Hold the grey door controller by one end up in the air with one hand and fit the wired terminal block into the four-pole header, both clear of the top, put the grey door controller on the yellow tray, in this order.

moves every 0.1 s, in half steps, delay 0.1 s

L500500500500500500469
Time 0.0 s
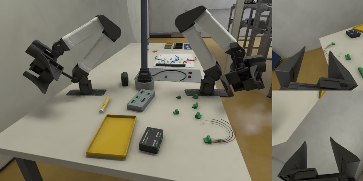C526 R416565396520516403579438506075 L583567379464524410420542543075

R491502492510508494500 L497506498501506487500
R478504478524518482500 L496512491502514460500
R475496458537522475500 L498514478501528436500
R484482436544520472500 L501510466500540415500
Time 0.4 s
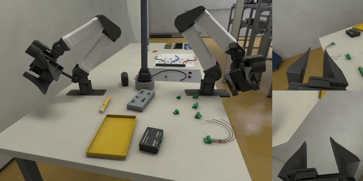C526 R416566395520521404575434502075 L582568379462526411425547546044

R494466416544516475500 L505504455493550402500
R510456405542514478500 L505508450489556397500
R529460404541514477500 L500518452486562398500
R545468408542514475500 L495528456485566400500
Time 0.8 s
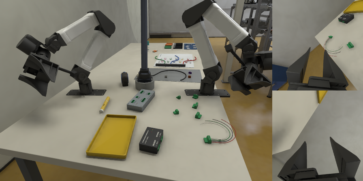C526 R420562385525536410569428490075 L582566372454537419459572556044

R559476416544514475500 L493534459483568403500
R571484423547512474500 L490538465481572404500
R586494438553512475500 L487540470480574406500
R601506456558512475500 L486542476478578409500
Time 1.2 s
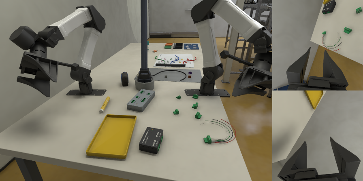C526 R430559374531548418562425480075 L581568366448549430506584555044

R613520479566510477500 L485542482476580413500
R621530497568510481500 L486542488477582416500
R624540517571508488500 L485542494475586419500
R624546536575508494500 L485540498474588421500
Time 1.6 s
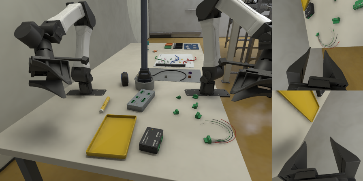C526 R448561372538563433557426463075 L577571363445560443550579535044

R625548552575508501500 L487538502474590423500
R624548565575508510500 L490534501472592427500
R618546576573508518500 L490530501473594430500
R611546584568508527500 L492528502471596433500
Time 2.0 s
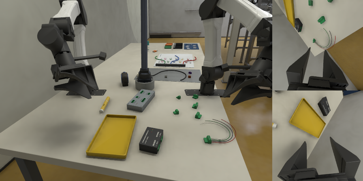C526 R467566378541580456559440446075 L573575363444571456578562502044

R599546588562510533500 L492526502472598436500
R587546593555510540500 L493522501473600439500
R573544594548508545500 L493520496475602442500
R562538593539508549500 L494518490476604445500
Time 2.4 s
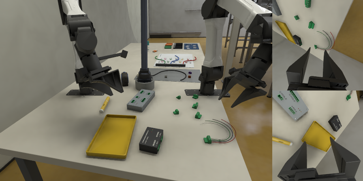C526 R482572390531592478567462436075 L570577363447579470583540461044

R555534589528506552500 L494516485477606448500
R550530586518504554500 L495516484477606450500
R547524584508504555500 L493514480479608451500
R544518577500502553500 L489512478480608454500
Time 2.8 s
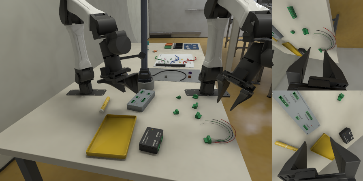C526 R492576403513599489575483436075 L568579362453587484563520425044

R541514574492500551500 L484510472482610458500
R543510570482498547500 L479508465483610461500
R550508570477492540500 L470508460483604465500
R557506574475488532500 L458510456484594471500
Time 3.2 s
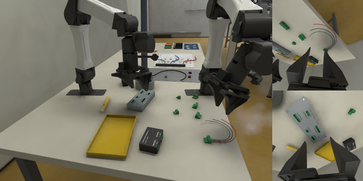C526 R500578414495599486581496441075 L564580358463593496526506404044

R558514572476484523500 L453516453486580476500
R550526570478480518500 L451522449485564482500
R535538561483482513500 L459530454489546487500
R517546551488484514500 L469536462492530491500
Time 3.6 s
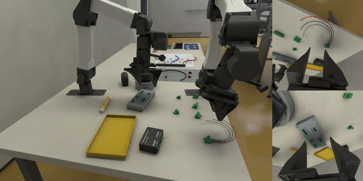C526 R508580426489597477587499451075 L557582354471595503493501400044

R506544538491488511500 L477536468494518494500
R498540529495490509500 L484532475496510495500
R492536518495494509500 L489524478
R492530509 L492518482
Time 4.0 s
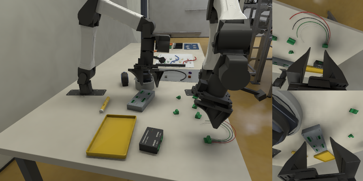C526 R508584431487596475590501457075 L555586353473596506485502401044

L495512484497500498500
hold
hold
hold
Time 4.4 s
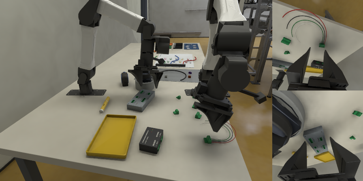C526 R508585432486596474590501457075 L555587352473596506483501401044

hold
hold
R496518500500500504500 L494510485
R488528500505492507500 L490518476498492495500
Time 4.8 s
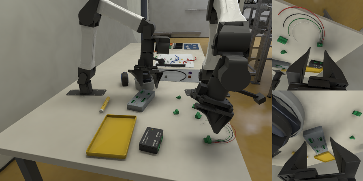C526 R508585432486596474590501457075 L555587352473596506484502401044

R481538501511484509500 L487528465499492493500
R476542502514482512500 L483534461500492491500
R475540504514482512500 L481532460
L485522466
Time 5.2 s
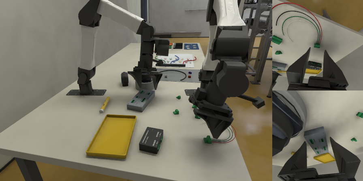C526 R506588431484596476592505461075 L553590350475597507486504401044

hold
hold
hold
hold
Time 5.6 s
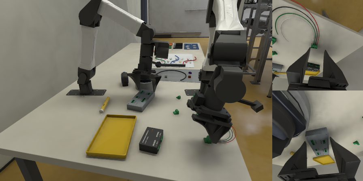C526 R506589432484596477593507465075 L552592349476597507487504401044

hold
R500526500504498500500 L498518499501500494500
R503538499505498498500 L502532508505502491500
R500548500 L500542516508502491500
R495552502506498501500 L500550521
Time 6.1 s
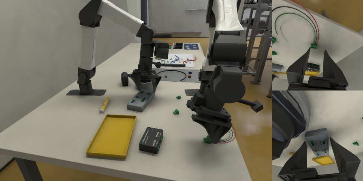C526 R506590431485596477594506465075 L552592349477597507487504401044

R492550502505498503500 L500548525509502492500
R491542504504498505500 L500542525
R492532502504498505500 L499532518
hold
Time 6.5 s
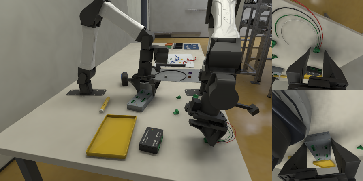C526 R505595432484596478594507466075 L552596352479597510486507401044

hold
hold
hold
R492514502505500503460 L502516504502500497460
R492514502505500503460 L502516504502500497460
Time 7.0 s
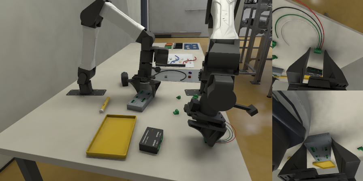C526 R505595432484596478594507466071 L552597352480597510486507401044

R492514502504500505490 L502516501501500498465
R492514502504500505490
R492514502504500505490
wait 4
R482476492502492505500 L504470514506500497500
R472442480500484509500 L507426525510498494500
R467414456498480508500 L505390524509496496500
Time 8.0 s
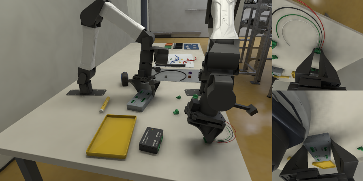C526 R505595431484596478594508466070 L552597352480597511486508401019

R466390426495476504500 L501362519504494498500
R472376390490474497500 L492356509496486502500
R473376365483468493500 L486368513495478504500
R471392364477454496500 L479396525501466503500
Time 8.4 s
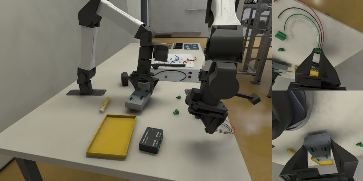C526 R502586424484596478595509472070 L552583353480597511489509401019

R469410379472438505500 L471422539508456502500
R469430413471416516500 L464444560514448499500
R468442438470400524500 L460456579520440497500
R468446452468392532500 L457458588521434496500
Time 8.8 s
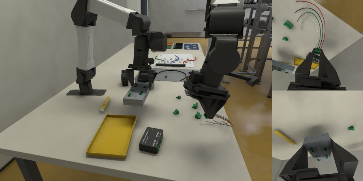C526 R498577410489594469599509491070 L550575356479597510503511401019

R468446452467388539500 L455456592521430496500
R460450452465386545500 L458458594522426494500
R448456450467388555500 L461462597525424493500
R434460446468392565500 L461466597526424491500
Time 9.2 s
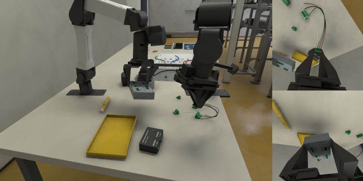C526 R495572407493590457592523532070 L544570365478597511528517405019

R427458443470396573500 L462466596526422490500
R424456439472400578500 L459464592527420492500
R426452435473402581500 L455462587525418496500
R433446432473406584500 L450464584525414500500
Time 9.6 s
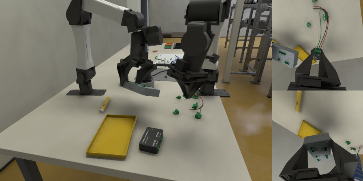C526 R485571402489584447561548563070 L539567375478597513554523419019

R443438431473406584500 L445464581526412503500
R461428427473408584500 L440464581528410507500
R477420427470410582500 L435460578530408512500
R496408429467414575500 L435456571531410518500
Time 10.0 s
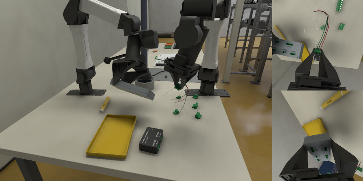C526 R477567396484577438515564575070 L534563384474596514577529444019

R512398433463420569500 L434448564531414522500
R532380440460428555500 L436442556528422523500
R546366448458438543500 L441442552527432525500
R549368459458450529500 L447446546524444523500
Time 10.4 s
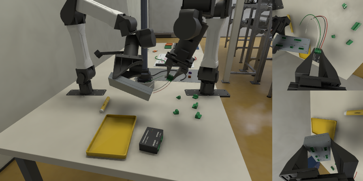C526 R478559389488567427472569567070 L528558392463592514589539476019

R543378469463460521500 L455456539521456519500
R536394477468472512500 L464466530516466516500
R529408482471482502500 L473474524
R520422486
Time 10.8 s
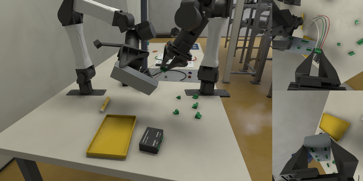C526 R482550387495559419451569553070 L523552397454588513589546496019

hold
hold
hold
hold
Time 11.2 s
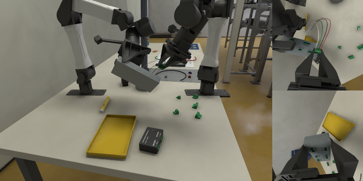C526 R484547386497557418447569550070 L522551398453587513588547501019

R507450492484502488500
hold
hold
hold
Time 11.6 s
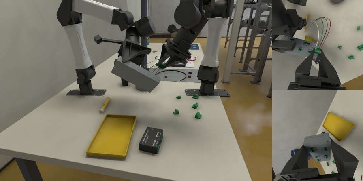C526 R484547386497557418447569549070 L522551398453587513588547502019

hold
L490496506502500505500
L473502499510502503500
L453508490517506498500
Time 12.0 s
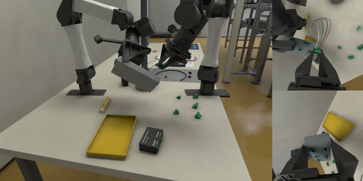C526 R484547386497557418447569549070 L522551398453587513588547502019

L441516483520508497500
L435522473
L450516474
L468506480
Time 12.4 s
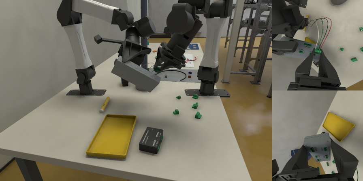C526 R484547386497557418447569549070 L516554395456587520590544502019

L478498483
hold
hold
hold
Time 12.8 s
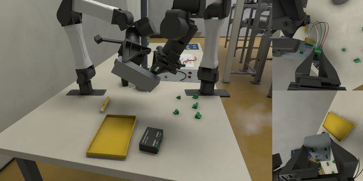C526 R484547386497557418447569549070 L515555394457587522590544503019

hold
hold
hold
hold
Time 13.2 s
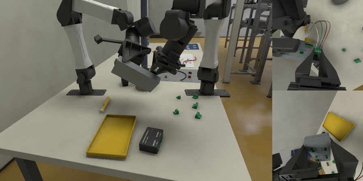C526 R484547386497557418447569549070 L515555394457587522590544503019

hold
hold
hold
hold
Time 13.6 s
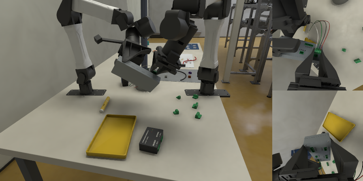C526 R484547386497557418447569549070 L515555394457587522590544503019

hold
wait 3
L487492486
L487492479500502509500
L488490477499502511500
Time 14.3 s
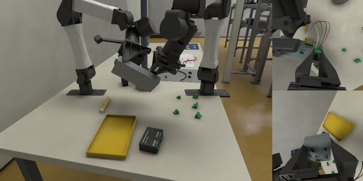C526 R484547386497557418447569549070 L514555394456587522590544503019

L489490478
L491490479499502511500
hold
hold
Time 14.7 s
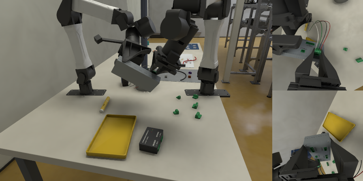C526 R484547386497557418447569549070 L514555392455587522589546503019

L491492488
hold
L492494491499502506500
L492494491
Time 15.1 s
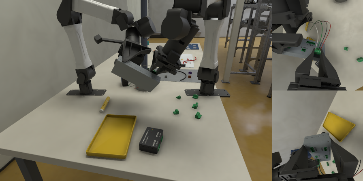C526 R484547386497556417447569549070 L514554392454586522588547502019

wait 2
L491494488499502506500
L489494487498502508500
L489494482495500509500
L490496481
L491498479493500508500
hold
L490498481
hold
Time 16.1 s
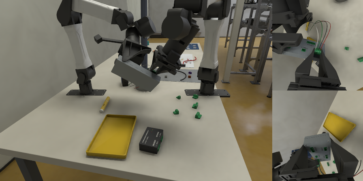C526 R484546386497556417447569549070 L514554391453586522588548501019

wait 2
L493496484495502509500
L493494487495504509500
L495492488496506511500
hold
L493492484495502509500
L491492483496498507500
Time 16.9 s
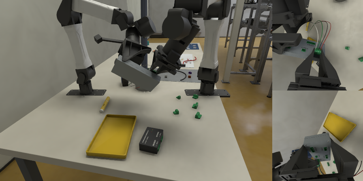C526 R484546386497556417447570549070 L514554391452585522587549500019

R505456496 L491494483
L491494483497496505500
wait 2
L493492489500496504500
L495490493504494505500
L497488494
L497488494506494506500
L496490491503496506500
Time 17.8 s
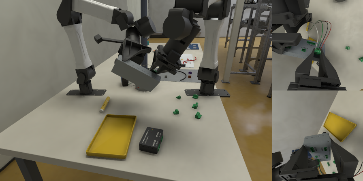C526 R484546385497555417447570548070 L514554391452585522587550500019

L495490488498500508500
L494494485496502507500
L494494483493502508500
hold
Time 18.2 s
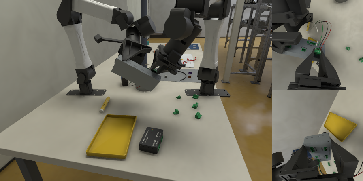C526 R484546385497555417448570548070 L514553391451584523586550501019

hold
hold
R500464496490502494500 L496494491497500505500
R498468496 L498494499499500502500
R496470495490504497500
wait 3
L495494493498498503500
R497468498490504494500 L493496487495498504500
L494496485
R498470496
hold
hold
R505470498492500491500 L492504477492504502500
R513470501492498486500 L491510467488508500500
R517470503493496484500 L488514456483518506500
R520470502 L486518448479522509500
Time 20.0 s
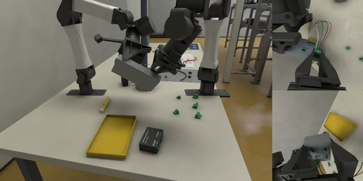C526 R484546385497555417447570548070 L514553391451584523586551499019

R521470503494496483500 L483520445485510503500
R521470503 L481522444490496494500
R522470501493496480500 L487526446488504500500
L490530448482516511500
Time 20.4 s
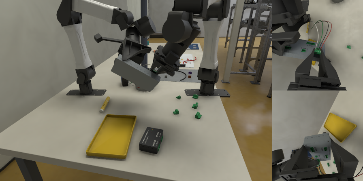C526 R484546386496555417446569548070 L513553390452583527586551495019

R525468500491496479500 L491526451484508505500
R523466499489498478500 L490518457489496496500
R517466498488500480500 L495506476494494494500
R510468494488502484500 L500496496500496496500
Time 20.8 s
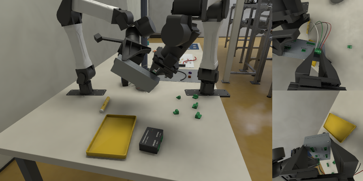C526 R484546386496555417446569548070 L513554389452582530585552493019

L501494498
R507468495 L501494498498498499500
hold
hold
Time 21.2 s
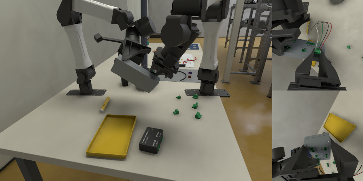C526 R484546385496555417446569548070 L513554390453583530586551494019

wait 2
R516468500490500481500 L496502475482506511500
R521468503493496480500 L490510457471510518500
L484516447477498508500
R522468501492496482500 L478518442483486497500
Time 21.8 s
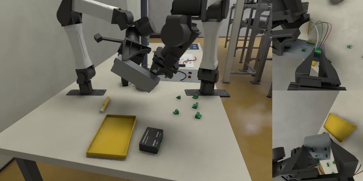C526 R484546386496555417446569548070 L513554390452582530585553492019

L484516443477496508500
R521470500 L488512445469510519500
L486516444474500509500
L481518444485486498500
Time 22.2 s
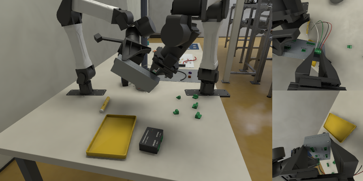C526 R484546386496555417446569548070 L513554389452582530584553492019

L484516447483488502500
L486510455480494507500
R515470497492498486500 L492506473487496507500
R511470497491500488500 L498502487495496502500
R509470496490500490500 L498500492497496501500
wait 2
R516470500493498484500 L490506476480504512500
R522468501492496482500 L485508462464506519500
R524468502 L483506456465492510500
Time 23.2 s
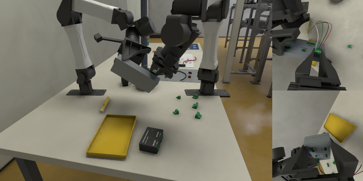C526 R483546385496555417445569548070 L513554389452582530585552493019

L484504452468478500500
L485504450464488507500
R523468504 L487508446462502515500
L484514447470500508500
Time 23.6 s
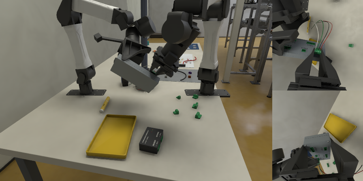C526 R483545385496554416445569548070 L513554389450583524585553492019

R523470504 L481518448482490499500
R518470501493498484500 L488512468492490498500
R510470499493500489500 L496506491499494502500
L498504495501496503500
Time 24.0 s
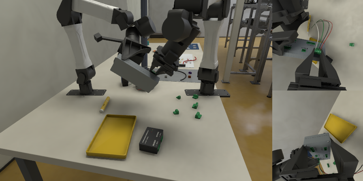C526 R483545385496554416445569547070 L513554389450583523584553491019

hold
hold
R508470498490500490500 L496502491498500503513
R505470498490502490500 L495502488
L495502488496500502500
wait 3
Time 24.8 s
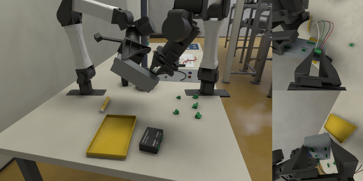C526 R483545385496554416445569547070 L513554389450583523584553491032

hold
hold
hold
L505484496515488497534
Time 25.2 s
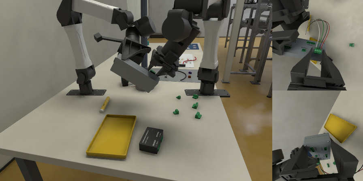C526 R483545385496554416445569547070 L513554389450583523584553491032

L510466499534472492500
L508454482552452490500
L502448464564432488500
L497462464580418485500
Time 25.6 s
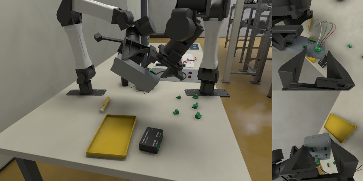C526 R484545385496554416445569547070 L514551387449582526586551507066

L497480469589408481500
L497492477597404479500
L497496485601402479500
L496502491607404478500
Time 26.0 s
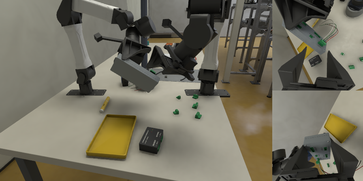C526 R484545385496554416445569547070 L515548382444576531578536552066

L496504491610406477500
L495496493606410479500
R504470498 L496492495598418482500
L498492499588428483500
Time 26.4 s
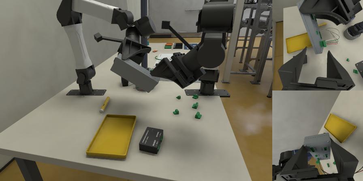C526 R484545385496554416445569547070 L515550381438567540553500585066

L498492503577440486500
L501490507559452490500
L501490507545466493500
hold
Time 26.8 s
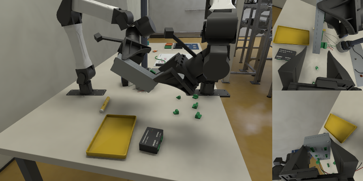C526 R484545385496554416445569547070 L515552382433560544533471590066

L501490503519484499500
hold
hold
hold
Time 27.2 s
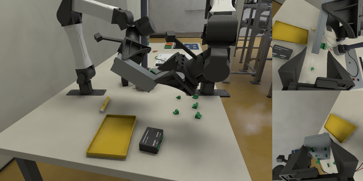C526 R484545385496554416445569547070 L515552382432558545528464589066

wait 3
L493496508507500504500
L485506514512504502500
L480510519514506503500
L476516523517506503500
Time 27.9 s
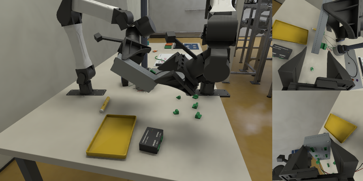C526 R484545385496554416445569547070 L515552382432558545528464589066

L475518525517508503500
L476518523517506503500
L480514519515504502500
L482512515
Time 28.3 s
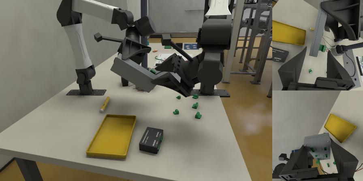C526 R484545385496554416445569547070 L512553385434556550531460586066

L485510510512502502500
hold
hold
hold
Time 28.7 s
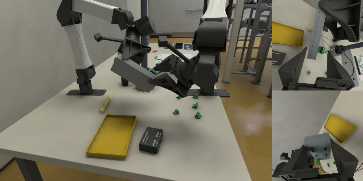C526 R484545385496554416445569547070 L511554386434554552533458585066

hold
hold
L496502495500498504462
L495500488493498505500
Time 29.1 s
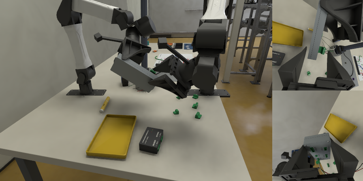C526 R484545385496554416445569547070 L511554386434554553533457584060

L494500485
L493500487490500506500
L494504485
hold
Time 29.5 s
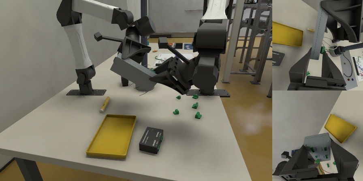C526 R483545386495553416444569547070 L511554386433553552532457584037

L493504487
hold
hold
hold
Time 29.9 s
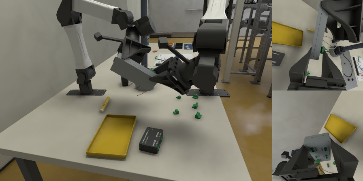C526 R483545386495553416444569547070 L511554386433553552532457584037

L495500488493500505519
L496496491495498504500
L497496494498498503500
hold
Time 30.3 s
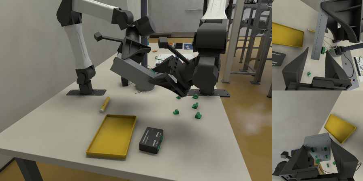C526 R483545386495554416444569547070 L510554385433553552532458585056

hold
hold
hold
hold
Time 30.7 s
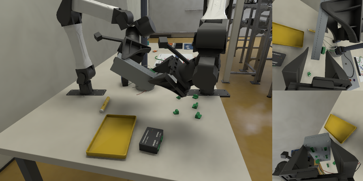C526 R483545386495554416444569547070 L510554385433553552532458585056

hold
hold
hold
hold
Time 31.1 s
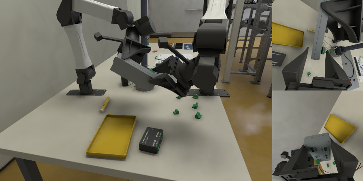C526 R483545386495554416444569547070 L510554385433553552532458585056

hold
hold
hold
hold
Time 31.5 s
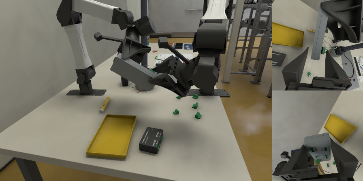C526 R483545386495554416444569547070 L510554385433553552532458585056

hold
hold
hold
hold
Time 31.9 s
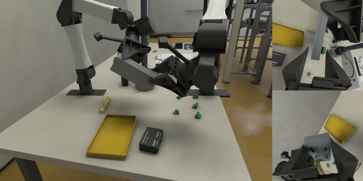C526 R483545386495554416444569547070 L510554385433553552532458585056

hold
hold
hold
hold
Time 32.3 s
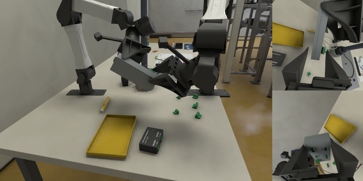C526 R483545386495554416444569547070 L510554385433553552532458585056

hold
hold
hold
hold
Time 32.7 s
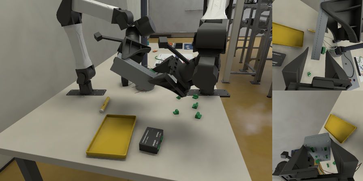C526 R483545386495554416444569547070 L510554385433553552532458585056

hold
hold
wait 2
R502478497493504487500 L508486491494496503519
R500484500494506485500 L517476482486492504500
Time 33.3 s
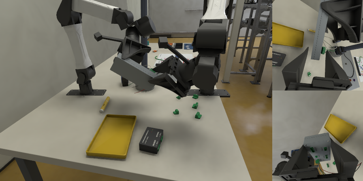C526 R483545386495554416444569547070 L510554385433553552532458585056

R502498501501512478500 L532464463478484506500
R502516504506520469500 L548454444470478508500
R500540504515530458500 L556446429462472511500
R497562505523542451500 L561446420456470509500
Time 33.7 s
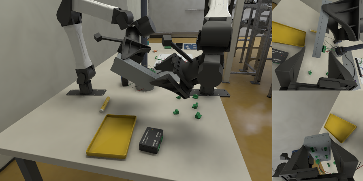C526 R483546386495555416449571549070 L514551382429554545527462589075

R493578501528554442500 L561452417458472506500
R489584499532564435500 L560458422459472504500
R491582500530574430500 L561468429463476500500
R496576500528580426500 L562480439470476497500
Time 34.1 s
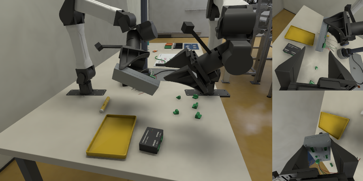C526 R481556386490565425472570565070 L522546371422556526515475596075

R505566498525586422500 L561494454476480493500
R516556495520590420500 L558504466483482490500
R523546492518594420500 L555510476485486489500
R530538487514598418500 L553514484488488489500
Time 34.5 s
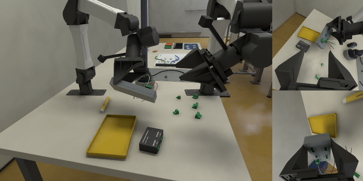C526 R479566386486577438514564576070 L529545365420559514504482598075

R535532483513600420500 L550518489491488488500
R537528479512602422500 L550522494493490487500
R540524479511604424500 L547522494493490487500
R541520477514604427500 L546520492491490488500
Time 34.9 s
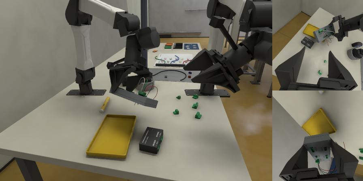C526 R481571384487585448560548564070 L535547362422562508498484599075

R543520476514604430500 L547518490491488488500
R543520474517604434500 L549516486489488487500
R542522466516600440500 L551510483488486489500
R541524461514592446500 L553506479488486489500
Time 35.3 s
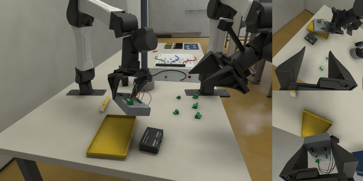C526 R484575381491591459591525534070 L541549361424564503491485599075

R532534463515580458500 L549502482487488490500
R522544469513564468500 L544498483489490491500
R516548477511548476500 L534494489488492493500
R512546484507536483500 L524492490
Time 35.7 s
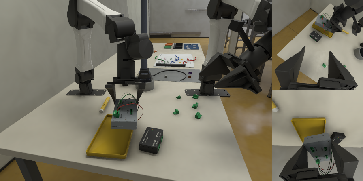C526 R485580378493595469600509503070 L547550358425566497485488598075

R510538487504524489500
R507534492 L511490497490498494500
L508492498
R503520495
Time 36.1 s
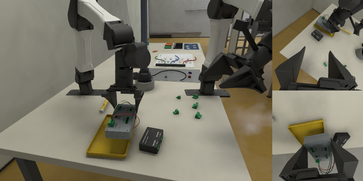C526 R486584377494596473600505493070 L548550357426567495483489598075

R502514492499506497500
hold
R504508489
hold
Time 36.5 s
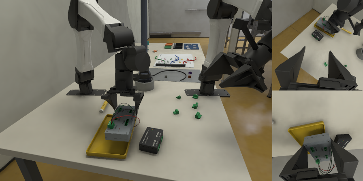C526 R486586378494596474600505492070 L548549357426567494483490598075

R505508487498504496500
R505512475495496493500
R503518463491492488500
R487516463487492486500
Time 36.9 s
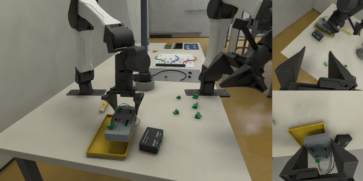C526 R486586377495596474600504492070 L548549357426567494483490598075

R466512467486492485500
R454512481488496489500
R451506489487498490500
R463506488489498491500
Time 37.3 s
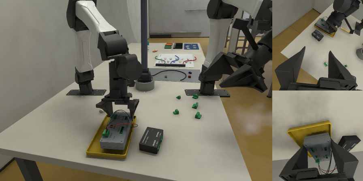C526 R479592377496597475600502493070 L548549357426567494483490598075

R479516488491498495500
R490524490495498497500
R496528491498498499500
R499522490
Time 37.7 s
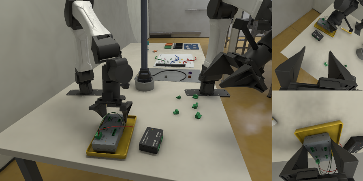C526 R476594377496597475600502493070 L548549357426567494483490598075

hold
hold
hold
hold
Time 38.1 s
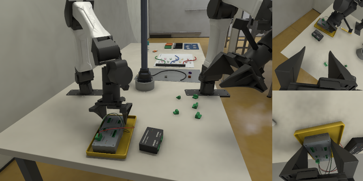C526 R476595377496597475600502493070 L548549357426567494483490598075

R500510491498498499510
hold
hold
hold
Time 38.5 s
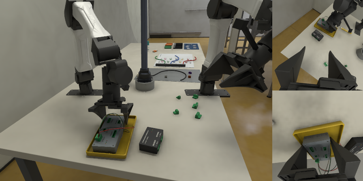C526 R476595376497596474600501493075 L548549357426567494483490598075

R498510496
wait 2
R494486503502502501500
R491464511503502502500
R486444520505504503500
R486424529506504506500
R489402531504504505500
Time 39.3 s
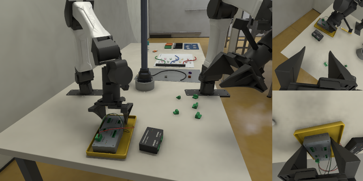C526 R475594378495597476600503493075 L548549357426567494483490598075

R495388534
R499380534497504501500
R506380533494502499500
R509392528490500497500
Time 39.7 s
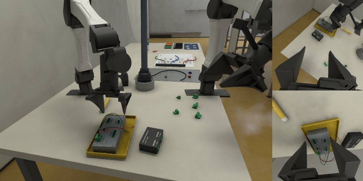C526 R475582380495597476600503492075 L548549357426567494483490598075

R510410519490500497500
R507434513492502498500
hold
hold
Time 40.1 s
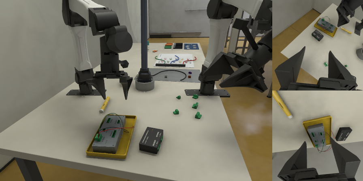C526 R477572383498596473600500493075 L548549357426567494483490598075

hold
R499482502496502500500
hold
hold
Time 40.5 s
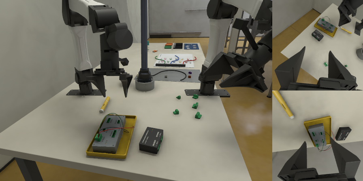C526 R477571384497596474600501493075 L548549357426567494483490598075

hold
hold
hold
hold
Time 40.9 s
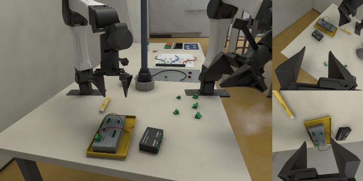C526 R477571384497596474600501493075 L548549357426567494483490598075

hold
hold
hold
hold
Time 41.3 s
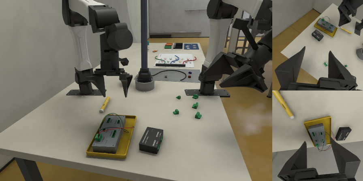C526 R477571384497596474600501493075 L548549357426567494483490598075

done
